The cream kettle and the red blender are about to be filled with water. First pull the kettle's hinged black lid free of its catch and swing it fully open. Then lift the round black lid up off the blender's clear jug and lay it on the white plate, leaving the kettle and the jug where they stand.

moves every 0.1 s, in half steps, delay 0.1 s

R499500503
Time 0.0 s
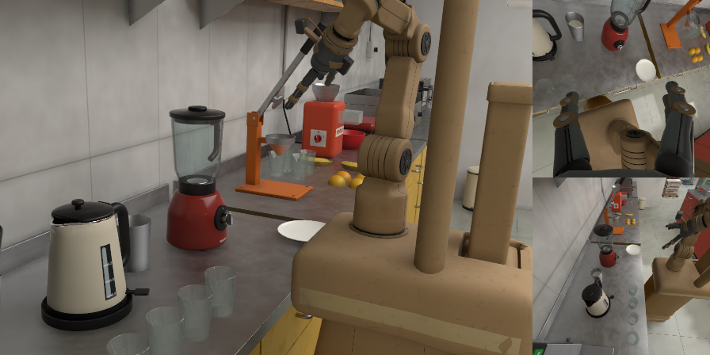C514 R523521513470573561560465572106t500437622i510562623m490562623e571496519

R492502503t500506500i500494500m500494500
R484506502500498500500t500512500i500489500m500489500
R473510501498494501500i500489500m500489500
R460514500499490503500t500510499i500490499m500490499
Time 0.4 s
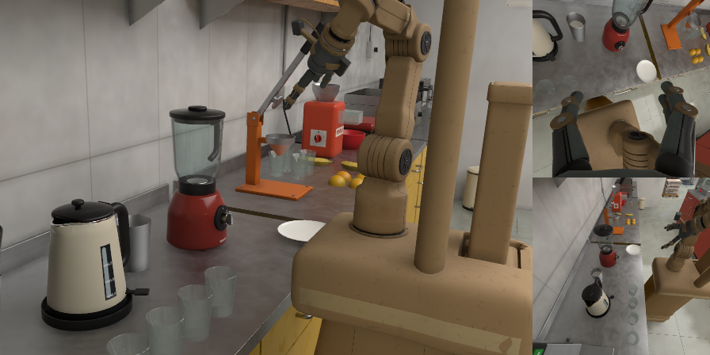C514 R519522513468573560558465573092t500447623i510553624m490553624e571496518

R447520496497488503500t500507499i500490499m500490499
R436524494496484506500t500506500i500489500m500489500
R428526494496480506500t500505500i500490500m500490500
R425528493496478506500t500506500i500494500m500494500
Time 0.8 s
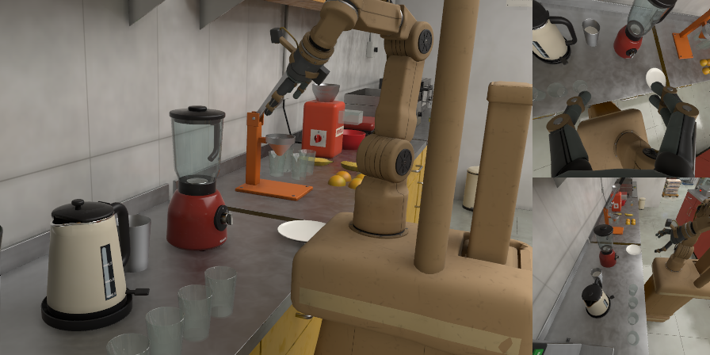C514 R506527511460573555551468580072t500454622i510541623m490541623e569495513

R421530493496474508500t500507500i500496500m500496500
R419532493496472508500t500498500
R419532493495470508500t500504501i500493500m500493500
R417532494495468508500t500502500i500499500m500499500
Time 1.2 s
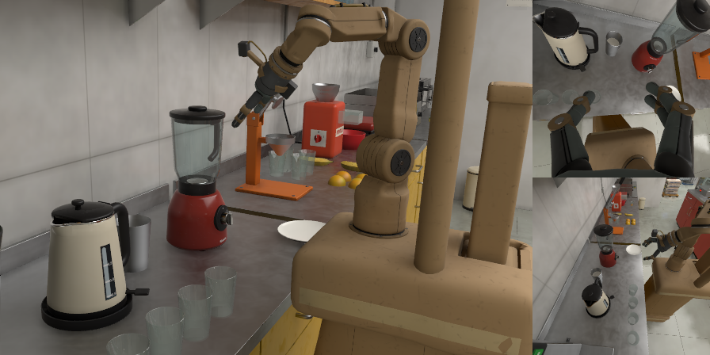C514 R488534509448573544536472589065t500457623i510537623m490537623e565495509

R417532494495468510500t500505500
R414534493495468510500t500507499i500497500m500497500
R410536492495466510500t500502500i500501500m500501500
R406536494493466511500
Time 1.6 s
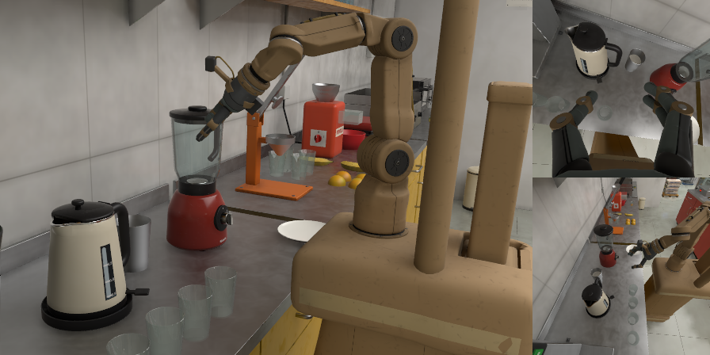C514 R469542506435571528515476596056t500464622i510534623m490534623e557495506

R406538494495466510500
R406540494495466510500i500502500m500502500
R409540495495470508500
R414538497496474508500
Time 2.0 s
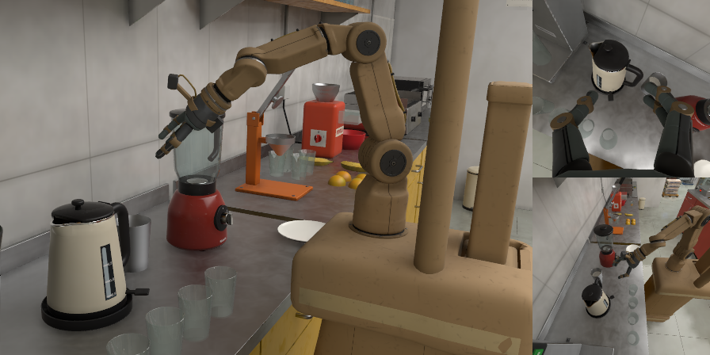C514 R448551504427568509494481598059t500462623i510536623m490536623e541498505

R425536498498478507500
R435532498498484507500
R448528498498488507500
R460524500499492504500
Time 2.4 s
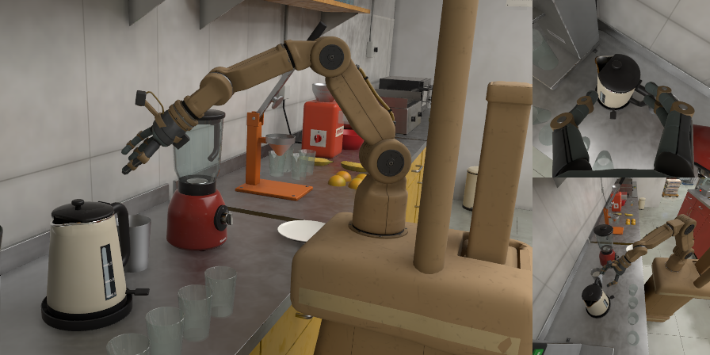C514 R434558503424565498482482597060t500462623i510537623m490537623e528505506

R468520501
R477516500
R485510501
hold
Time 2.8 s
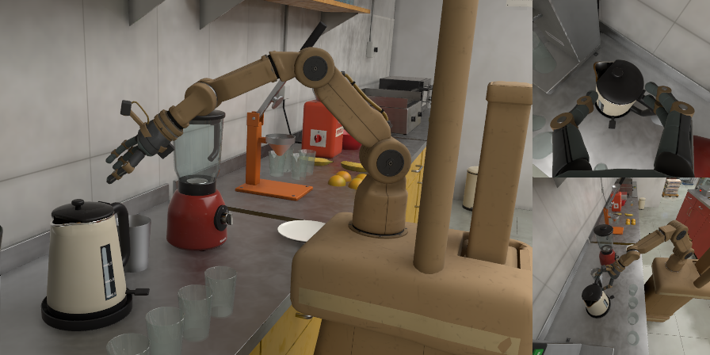C514 R428562503424564497481481596060t500462623i510537623m490537623e523510506

hold
hold
R501500502
R496504501t500503500i500497500m500497500
R485514499t500508500i500491500m500491500
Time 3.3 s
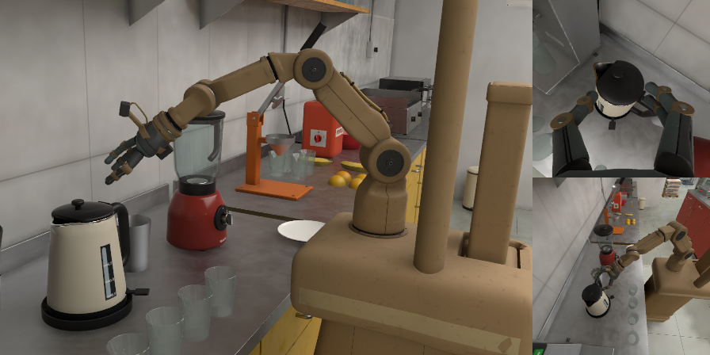C514 R428562502423564497481481596059t500463623i510536623m490536623e522510506

R473524497t500511500i500488500m500488500
R462534495t500503500i500497500m500497500
R456538495t500510498i500493499m500493499
R456538495t500504500i500497500m500497500
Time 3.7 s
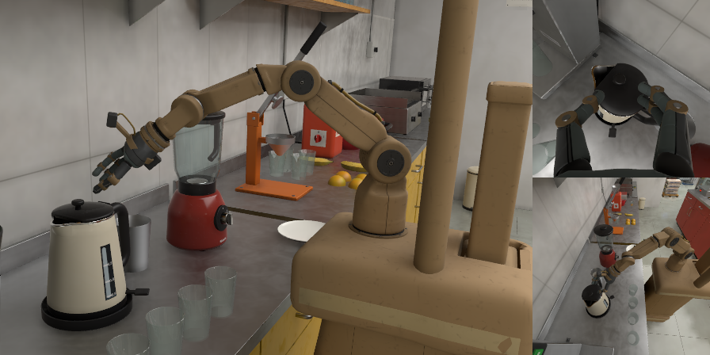C514 R420569501424565497481481596043t500471622i510528623m490528623e515519505

R461536497t500507498i500494499m500494499
R470528498t500500501i500499500m500499500
R477520500t500499500
R484514502
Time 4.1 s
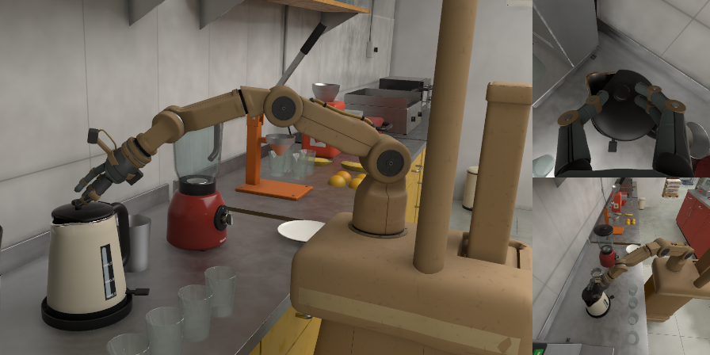C514 R413576500424565497481481596034t500475622i510524623m490524623e509530505

R490508502t500499500
hold
hold
hold
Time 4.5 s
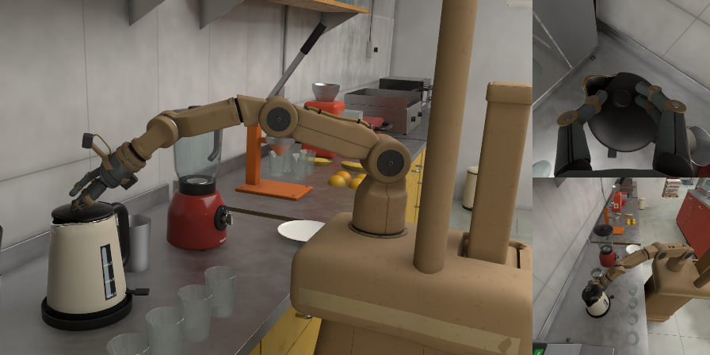C514 R411577500423564497481481596036t500474622i510525623m490525623e508533505

hold
hold
R501500504
hold
R501498504
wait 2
Rt500503500i500497500m500497500
Rt500505500i500496500m500496500
Ri500496500m500496500
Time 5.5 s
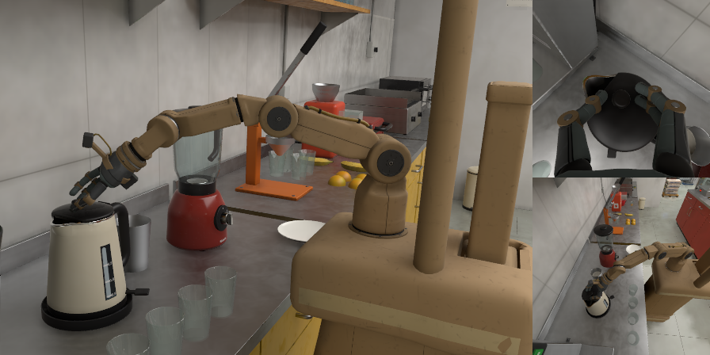C514 R411577500423564497481481596032t500477622i510523623m490523623e508533505

Rt500505500i500496500m500496500
Rt500505500i500496500m500496500
Ri500496500m500496500
Rt500504500i500496500m500496500
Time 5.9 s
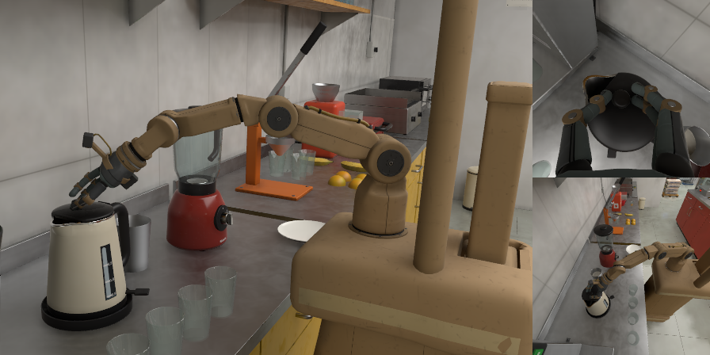C514 R411577500423564497481481596022t500482622i510518623m490518623e508533505

Rt500499500i500496500m500496500
Rt500499500i500496500m500496500
Ri500496500m500501500
Ri500496500
R501500502i500496500
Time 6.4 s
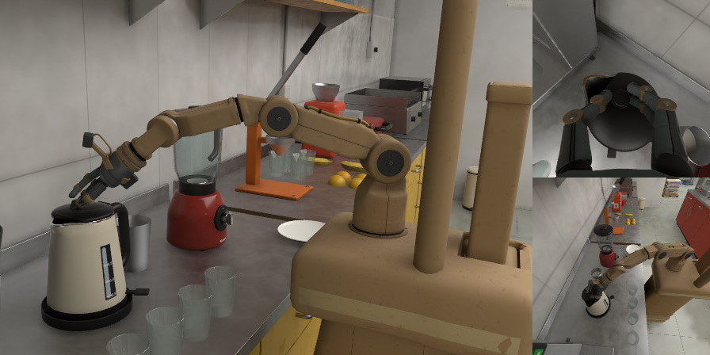C514 R411577500423564497481481596020t500481622i510513623m490517623e508533505

Ri500496500
Ri500496500
Ri500496500
Ri500496500
Ri500496500
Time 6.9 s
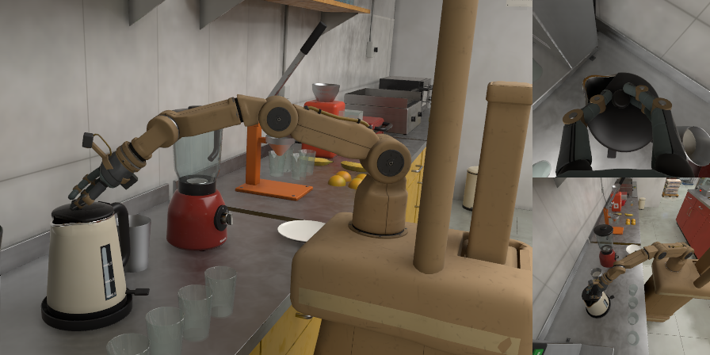C514 R411577500423564497481481596017t500481622i510508623m490518623e508533505

Ri500496500
Rt500502500i500499500m500499500
Rt500508498i500496498m500494499
Rt500511496i500494497m500492498
Rt500508497i500496498m500495498
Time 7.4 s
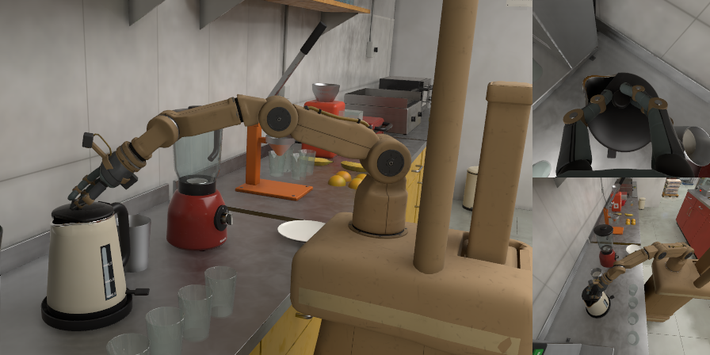C514 R411577500423564497481481596013t500483622i510504622m490516623e508533505

R501498504498500501500t500508497i500497499m500494498
R502496506494500502500t500509496i500498499m500492497
R503494508491500503500t500510496m500491497
R505492507487498505500t500511496i500497499m500490497
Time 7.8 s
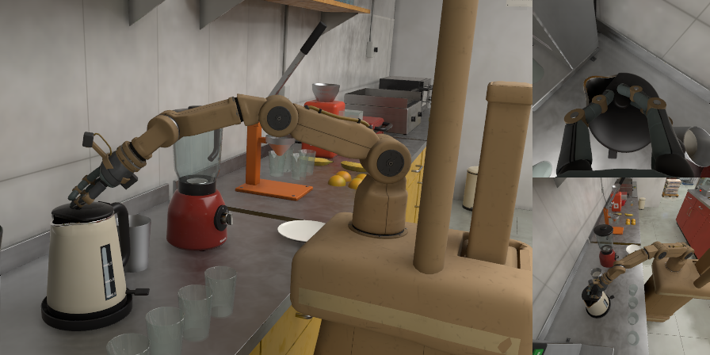C514 R411576500423563496481484597010t500484621i510502621m490516623e508531506

R505490507486498507500t500513495i500497498m500489496
R505490509486500507500t500514494i500496498m500487496
R504488511485500505500t500514494i500496498m500486495
R504490511485500505500t500515494m500485495
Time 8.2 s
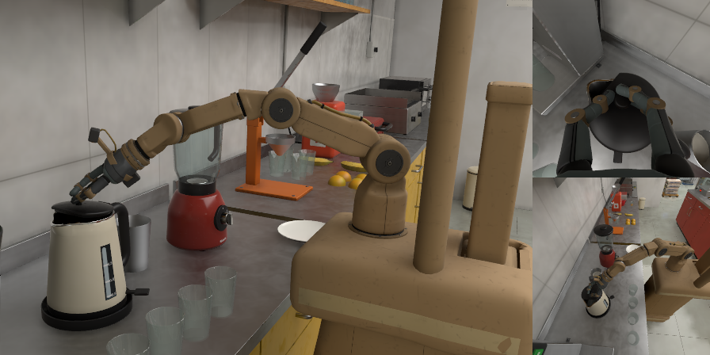C514 R412574501420559489481493598008t500485621i510500620m490516623e509528508

R506492511486500507500i500498500
R506494511486500507500
R504492511485500505500
R505490513483500506500
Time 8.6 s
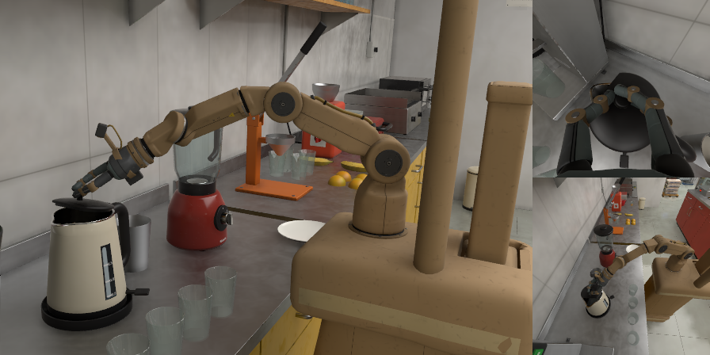C514 R412572502417553482481504598007t500486621i510498620m490516623e511526510

R507490514480500509500i500501501m500484494
R508490516474500511500
R509488520469500514500
R510486526466500517500
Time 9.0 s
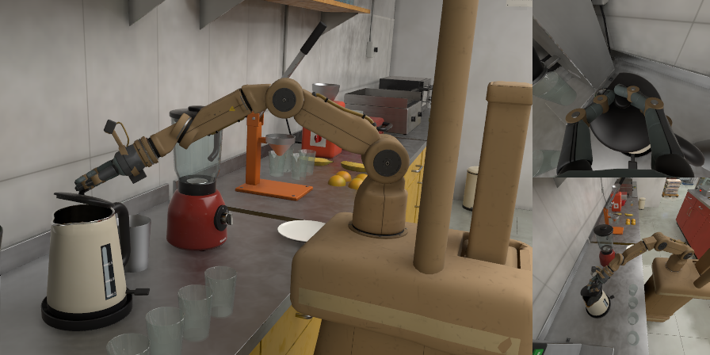C514 R413569504413542474480519596007t500486622i510498620m490516623e512524514

R510484528462500518500
R512486527460500519500
R513490529462500518500
R511494530462500518500
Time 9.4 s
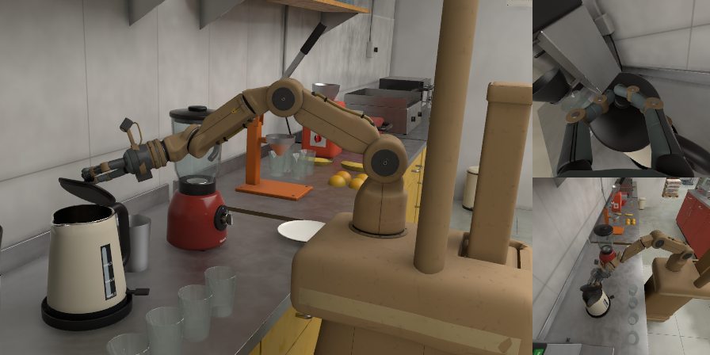C514 R416565509409521465476543587007t500486622i510498620m490516623e512526520

R511496530461500516500
R511500530461500516500t500515493i500502501m500484493
R510502528463500516500
R510504526467500514500
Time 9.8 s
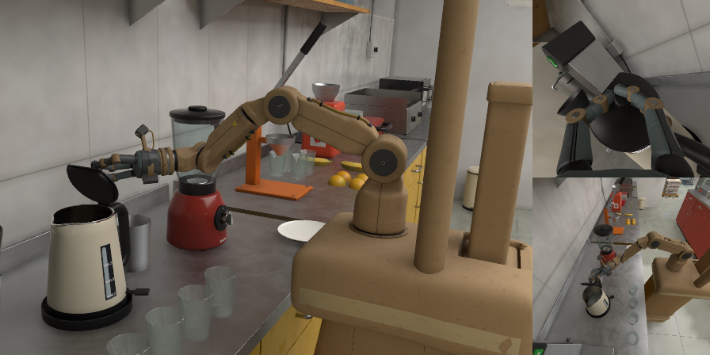C514 R418564515407498462469562572007t500485622i510498620m490516623e510532524

R508504523471500513500
R508506521474500511500
R506506517478500510500i500503502m500483493
R505506513484500508500
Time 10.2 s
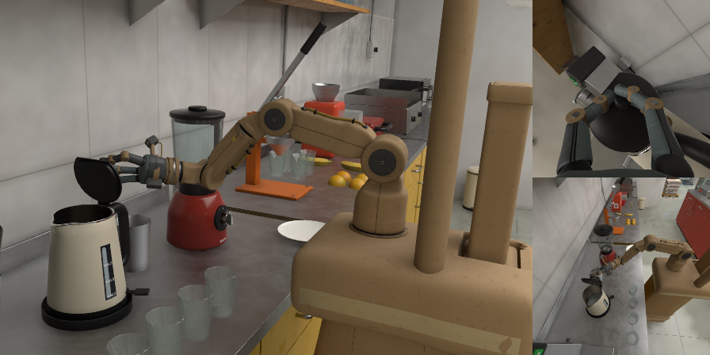C514 R420563519408481465463573558007t500486621i510498620m490516623e509539527

R502506512487500505500
R500504506492500503500
hold
hold
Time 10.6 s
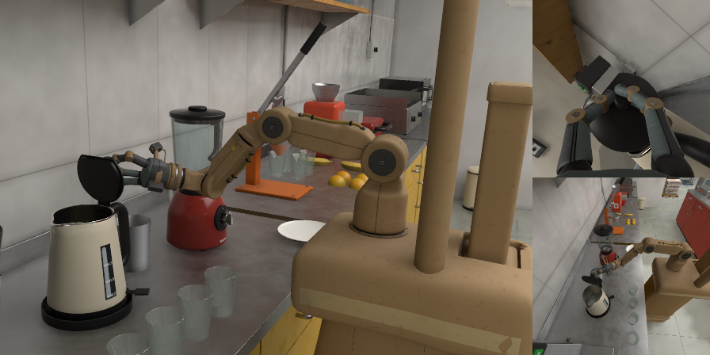C514 R421564521409475467460575552007t500486621i510499621m490516623e509541527

Rm500484493
Rt500507497i500501501m500492497
R499504503498500501500t500499500i500501500m500500501
Rm500501500
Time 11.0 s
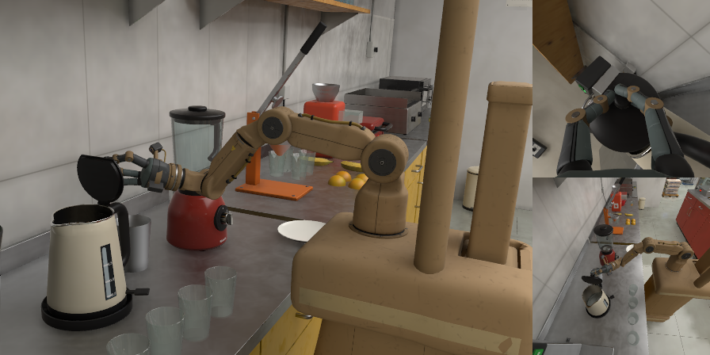C514 R421564521409475467460576552009t500484622i510499621m490517623e509541527

R498502501501498497500t500499500i500503500m500502500
Rt500499500i500504501m500502500
R501502502500500500500t500498500i500505501m500504500
Rt500491500i500519502m500509500
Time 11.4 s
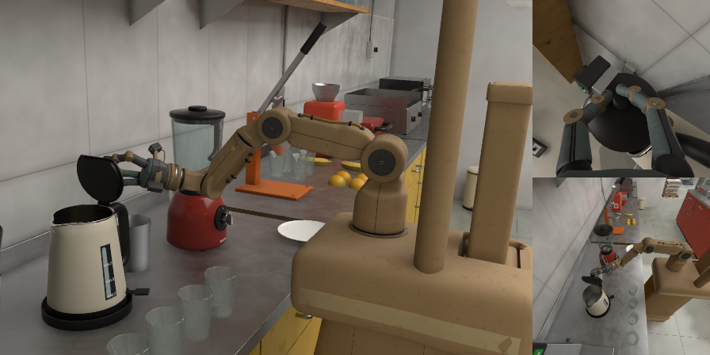C514 R421564521409475466460576552014t500481622i510502621m490519623e509541527

Rt500484500i500527502m500514500
Rt500480500i500529502m500517500
R503498503t500481500i500526501m500519500
R509496507499502496500t500482500i500523500m500520500
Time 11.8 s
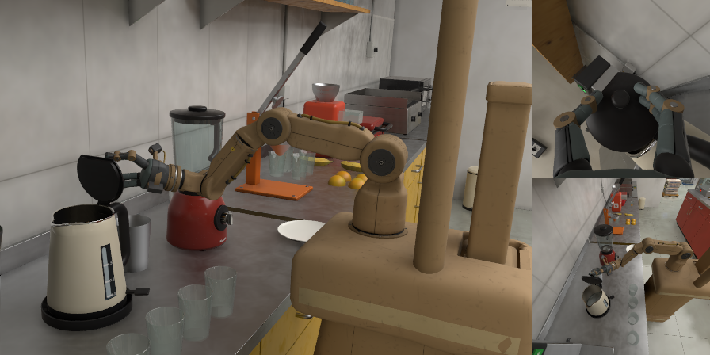C514 R421564521409475466460576552056t500463622i510530624m490536624e509541527

R516492513497502491500t500489500i500516500m500514500
R529486526495502487500t500495499m500506499
R541478536498502484500m500500499
R553468551503494478500
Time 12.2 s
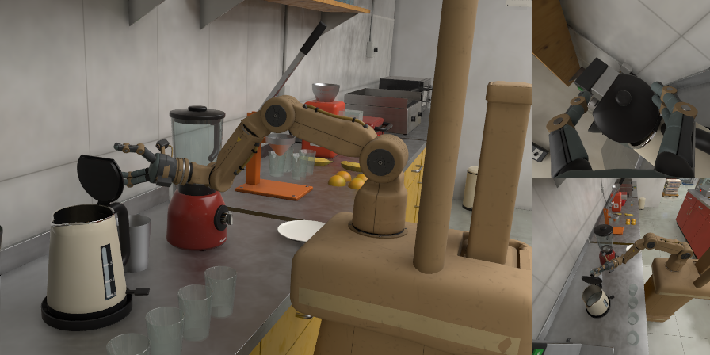C514 R427562526406484469469580551079t500453622i510545624m490547623e513531529

R561458563505488473500
R564454570514486469500t500499500
R561454569524486468500
R556456565533490469500
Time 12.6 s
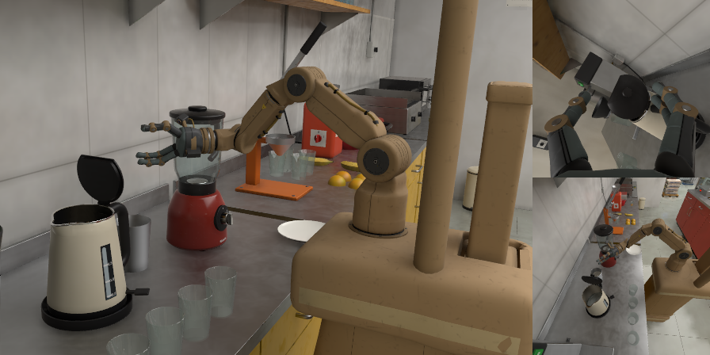C514 R440553540409508460482580557079t500452622i510546624m490547623e526517536

R550460561538496469500
R542462557540502468500
R538464552540506470500
R536466551540512470500
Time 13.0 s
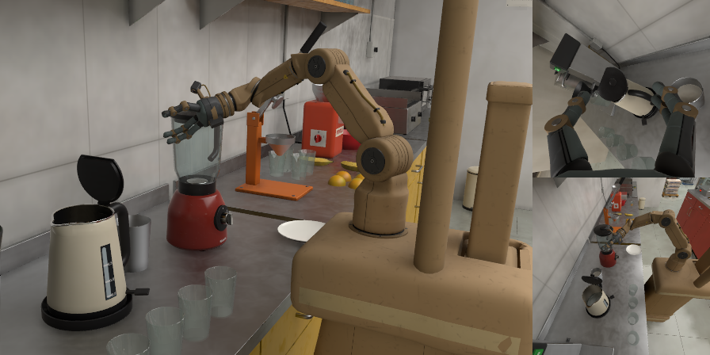C514 R450545552414540467499563578080t500452622i510546624m490547623e535508534

R533468550539516473500
R533468550540520475500
R533470550540522475500
R533470554539524477500
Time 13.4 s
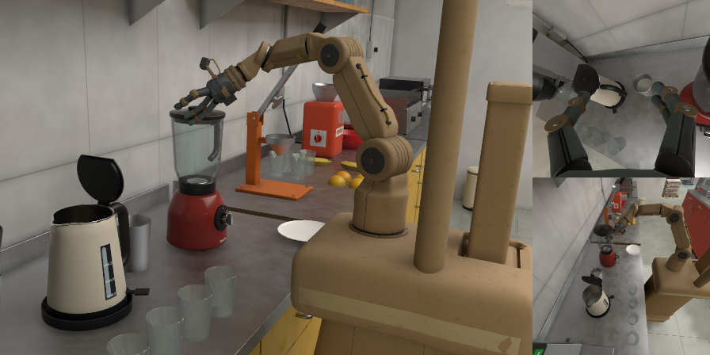C514 R458539562422562494521535591080t500452622i510546624m490547623e541503529

R530470559538528482500
R529470562535530485500
R525472563534528488500
R521478563531526491500
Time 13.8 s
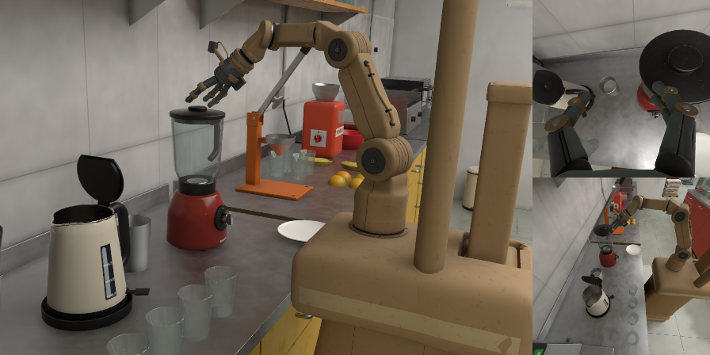C514 R465533576432568527543507590080t500452622i510546624m490547623e543501525

R514482561528524494500
R508488557522520496500
R503492548516516498500
R499498539512512498500
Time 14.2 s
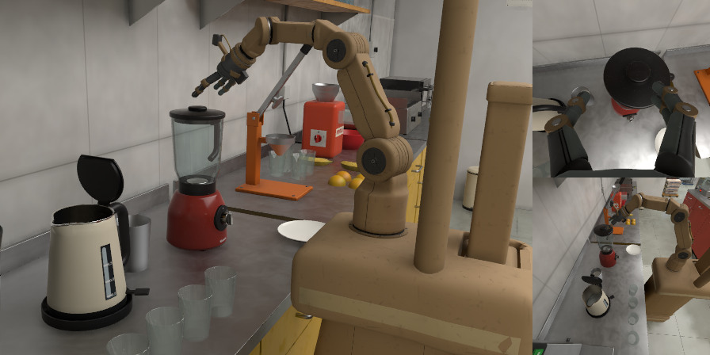C514 R467530588440565547556492583080t500452622i510546624m490547623e541502526

R498500529510508498500
R498500518
R498500507
hold
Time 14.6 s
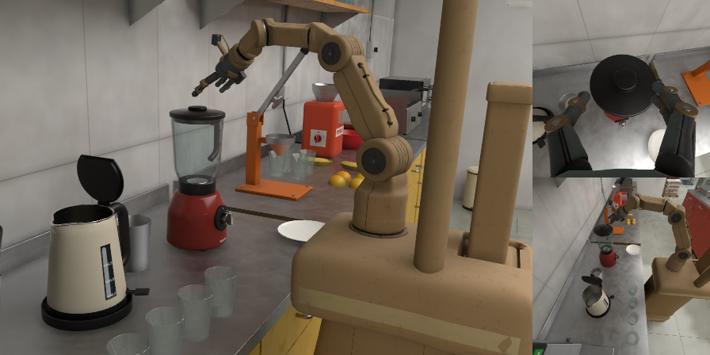C514 R467530592442563552559488580080t500452622i510546624m490547623e539503528

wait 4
R499502503
hold
hold
hold
R490512514t500506500i500496499m500494500
R478526527
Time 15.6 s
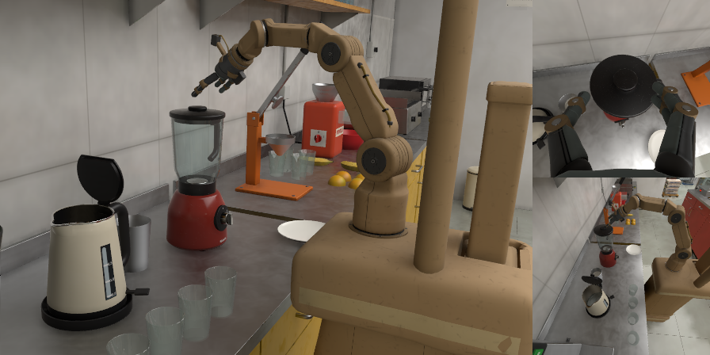C514 R467530592442563552559488580080t500452622i510546624m490547623e538504529

R471532536i500496500
R469532537500502500500i500495500m500495500
R474530533t500502500
R477528525
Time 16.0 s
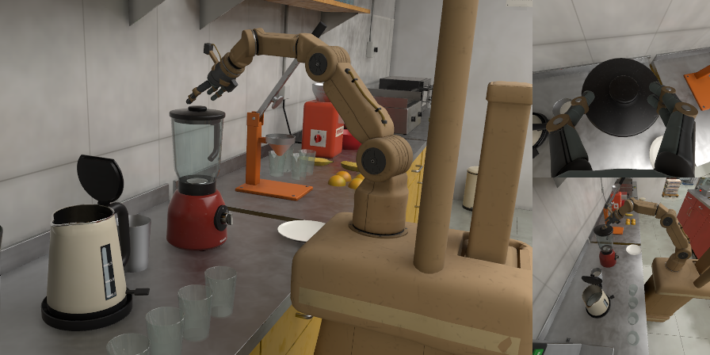C514 R460537599443563552559488580068t500458622i510540623m490540623e531512535

R485524516t500503500
R493518509t500501500i500497500m500497500
R498510505t500507500i500493500m500493500
Rt500499500i500499500m500499500
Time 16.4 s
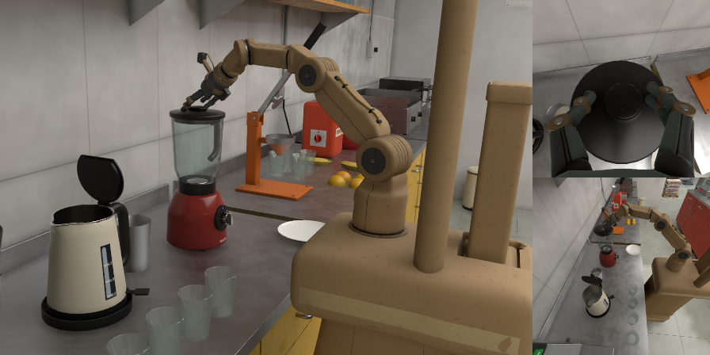C514 R457542602442563552559488580063t500460622i510537623m490537623e529515537

Rt500501500i500501500m500501500
Ri500503500m500503500
Rt500502500i500497500m500497500
Rt500508500i500490500m500490500
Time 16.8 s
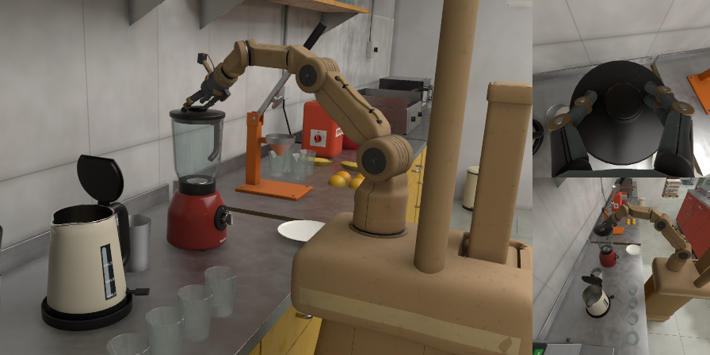C514 R458542602442563552559488580061t500461622i510537623m490537623e529515537

R499506504t500513500i500488500m500488500
Ri500488500m500499500
Rt500512501i500489500m500502500
Rt500508501i500495500
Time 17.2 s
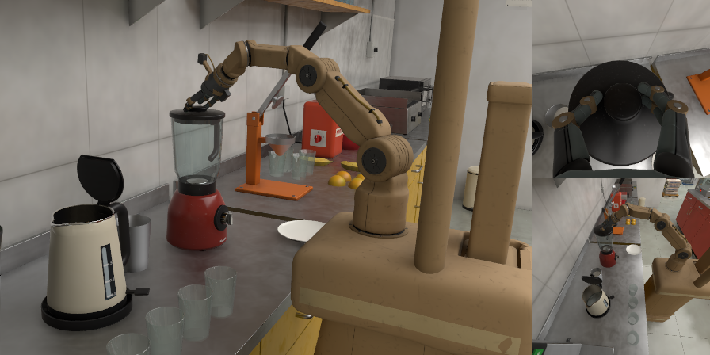C514 R458542602442563552559488580043t500471622i510525623m490532623e529515537

Rt500498500
Rt500505498i500494498m500492499
Rt500511496i500490497m500488499
Rt500518495i500487496m500484498
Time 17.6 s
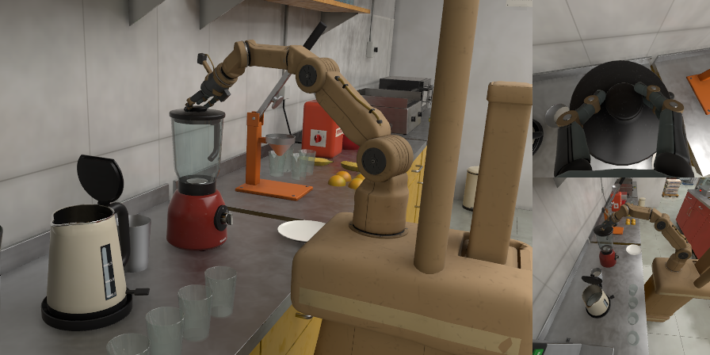C514 R457542602442562552559488580040t500473622i510522623m490533623e529515537

Ri500489497m500486498
Rt500518495i500493499m500483497
Ri500499501m500480497
R501504504i500501502m500479496
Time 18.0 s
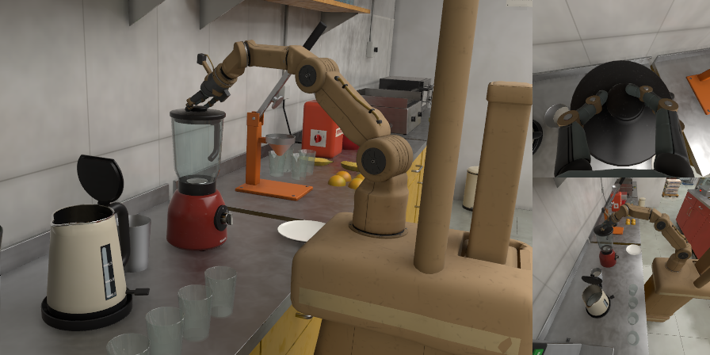C514 R457542602442562553559488580032t500476622i510512620m490534623e529515537

R501502504
R503492501
R504480501
R511466502500502500500t500514496i500504501m500480497
R524460502500504500500t500511497i500505501m500482497
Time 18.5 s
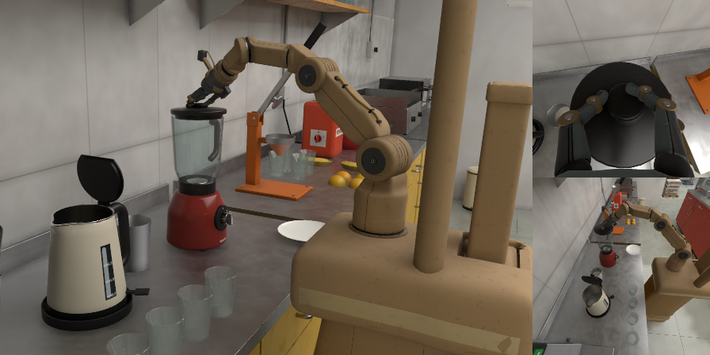C514 R459538602443563553560488579032t500476622i510512621m490535623e529515537

R541468506500506500500t500513496i500504501m500481497
R555482512500510500500t500514495i500500501m500479496
R571494514500514500500t500516495i500497499m500478496
R583500518500516500500
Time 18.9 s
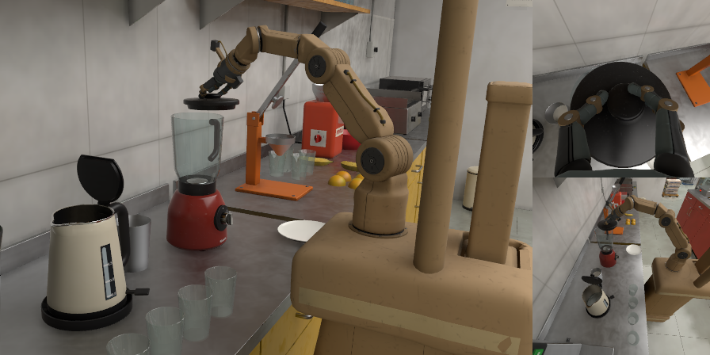C514 R470533604446563557565488575034t500477622i510515622m490535623e537507534

R593502521499518498500
R600506523499522498500i500499500
R600514523499524498500
R597524522499522498500
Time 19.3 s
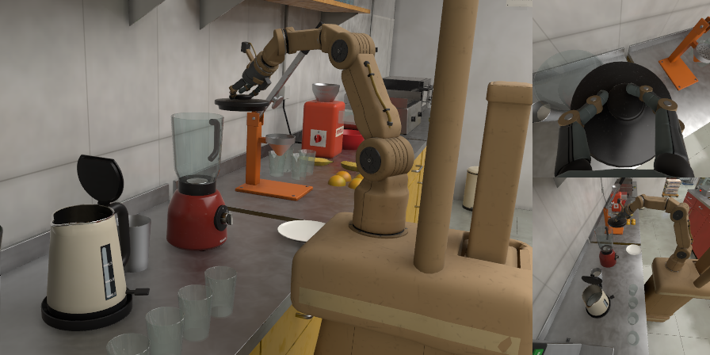C514 R492535608455562564576488564032t500477622i510513621m490535623e547500528

R591540522499522498500
R582558521499522498500
R573572520499520498500
R564580519499518498500
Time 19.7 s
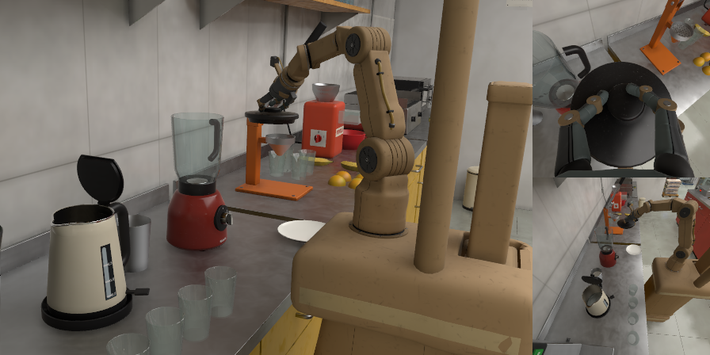C514 R510546612466562570585488552032t500477622i510513621m490535623e553498526

R557584517499516498500
R552582515499514498500
R538562510498508501500i500501501
R526538507498506501500
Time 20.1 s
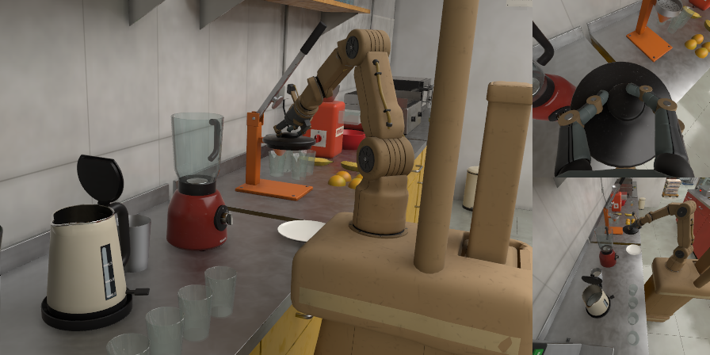C514 R521563615472563573589488544032t500477622i510513622m490535623e553500531

R520526508499506498500
R517524506501506497500
R515524505501506497500
R515522505499506498500
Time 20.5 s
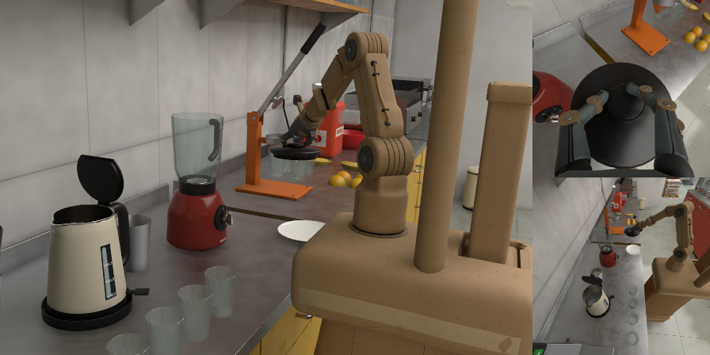C514 R524568616475563574590488541032t500477622i510513622m490535623e553501533

R515524505
R524542508500506500500
R538570512500510500500
R540586511500512500500
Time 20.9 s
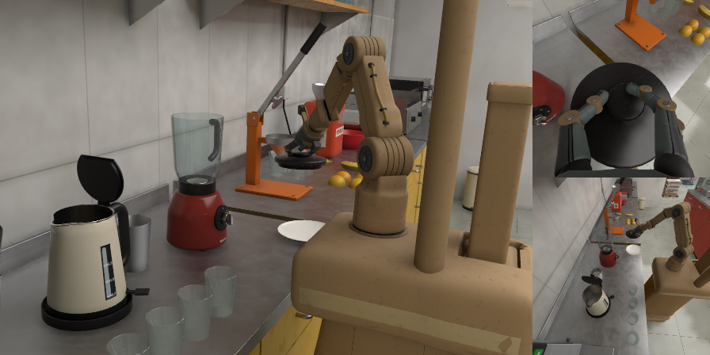C514 R530578618479563575592488536033t500477622i510513622m490535623e553505539

R533592509499510498500
R524588506499506498500
R514582503500504500500
R507572502
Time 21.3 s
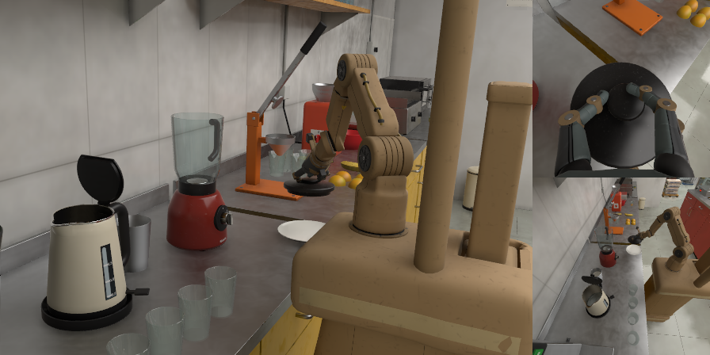C514 R536598619483563576594488532033t500477622i510513622m490535623e552515551

R502564499
R499554498
R498544501
R498530501
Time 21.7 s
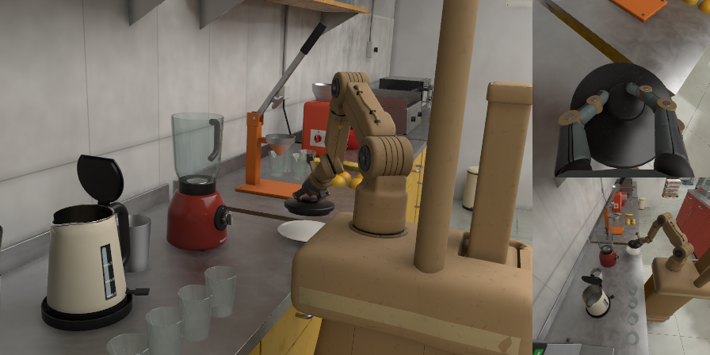C514 R536610619483563576594488531033t500477622i510513622m490535623e550525557

hold
hold
hold
R500500500
hold
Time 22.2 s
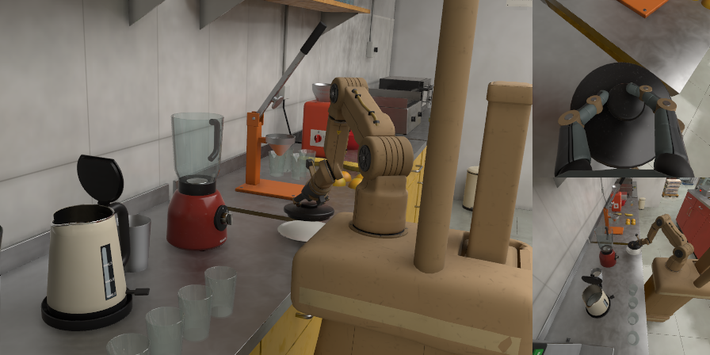C514 R536612619483563576594488531033t500477622i510513622m490535623e550526558

R499500498
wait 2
R498502501
R498514501
R499526503
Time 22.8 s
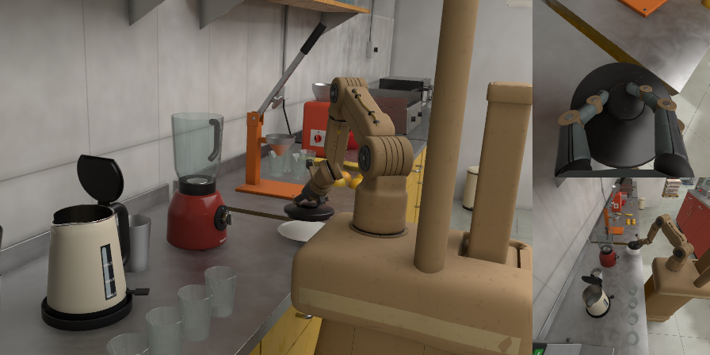C514 R536612619483563576594488531033t500477622i510513622m490535623e550527558

R501536502i500502501m500477495
R500538500
R500536500
R498532501
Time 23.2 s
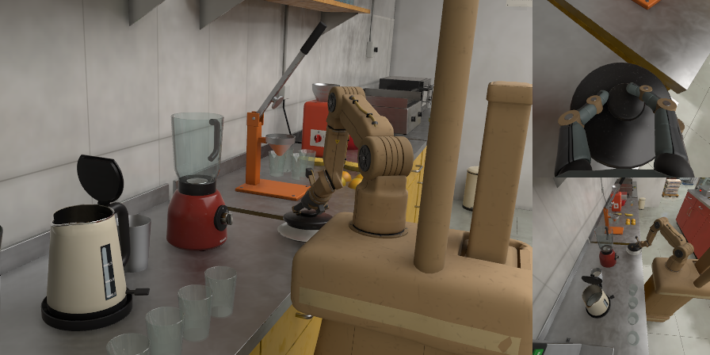C514 R536620619483563576594488531033t500477622i510514622m490535623e549534561

R498526501
R499522498
R500516500
R500510500
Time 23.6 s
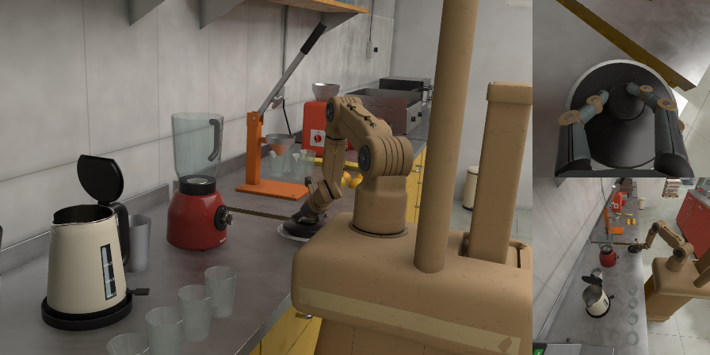C514 R536626619483563576594488531033t500477622i510514622m490535623e549539562

R500506500
hold
hold
Rt500508498i500501500m500488498
R499506503500500500500t500499500i500499500m500499500
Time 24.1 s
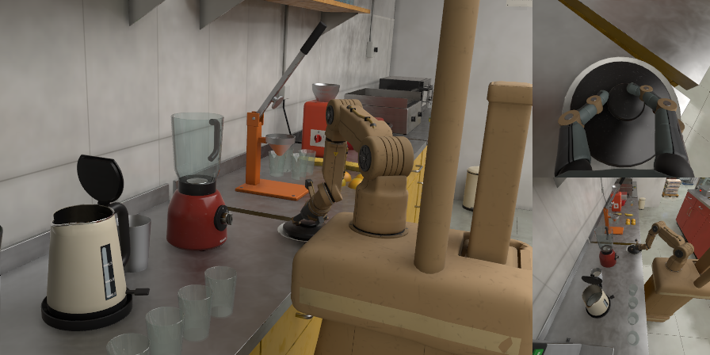C514 R536626619483562576594488531033t500477622i510514622m490535623e549539562

Ri500501500m500501500
R498504501497500499500t500498500i500502500m500501500
Rt500497500i500503500m500502500
Rt500496500i500504500m500502500
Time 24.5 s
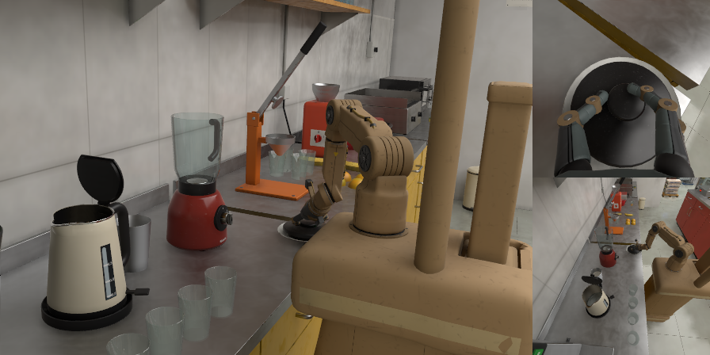C514 R536626619483562576594488531036t500476621i510515622m490538623e549539562

Rt500488501i500516501m500508500
Rt500479501i500530500m500513500
Rt500470500i500529501m500517500
R498504501t500466498i500522500m500514500
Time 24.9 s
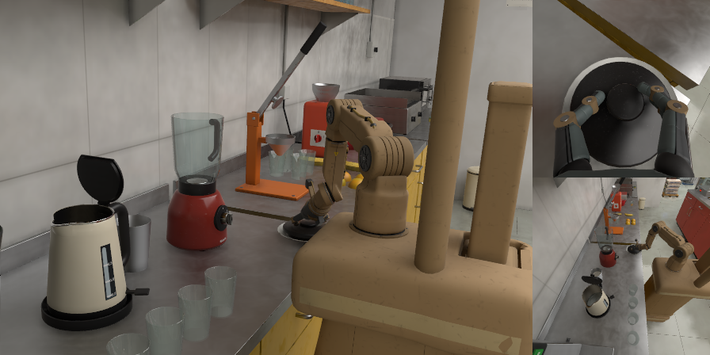C514 R536626619482562576594489531064t500465622i510538623m490550624e549539562

R497494499t500469496m500508500
R496478495t500476495i500504500m500501500
R499458492t500492497m500497500
R503444486499500498500t500509502m500496500
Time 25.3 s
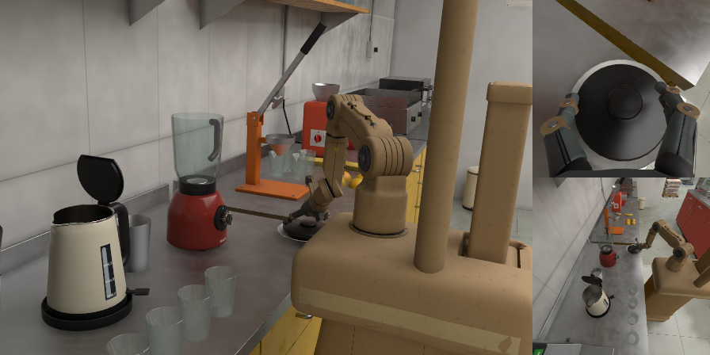C514 R536621618483563576594488531102t500435618i510549623m490556624e549533561

R504438482t500514504m500496500
R503436480t500512503m500496499
R504440482m500495500
R505446483t500503501
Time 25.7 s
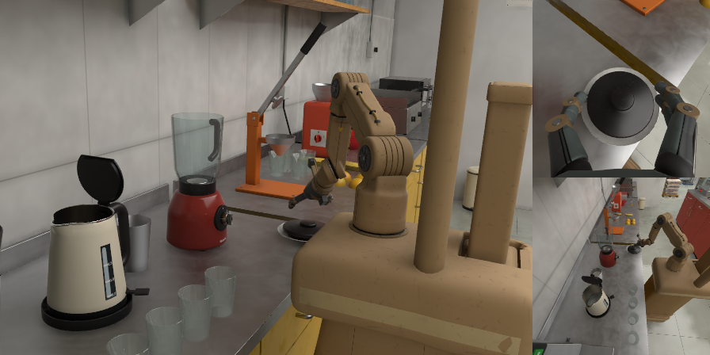C514 R537607613483563576594488531086t500449622i510549623m490550623e551520554

R503456484
R502466487t500501500m500499500
R501482496
R500494500
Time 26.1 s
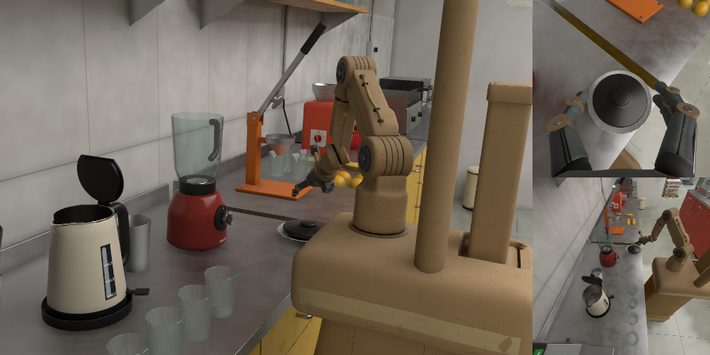C514 R538599610483563576594488531084t500450622i510549623m490548623e552513549

hold
hold
hold
hold
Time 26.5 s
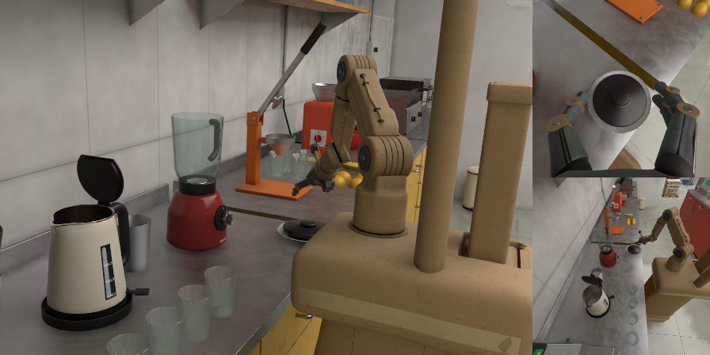C514 R538599610483563576594488531084t500450622i510549623m490548623e552513549

hold
hold
hold
hold
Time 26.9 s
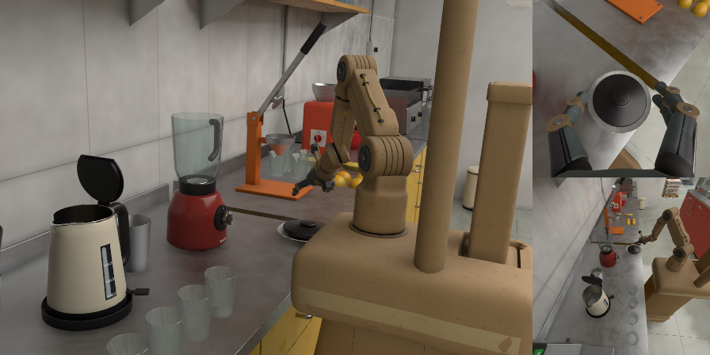C514 R538599610483563576594488531084t500450622i510549623m490548623e552513549

done
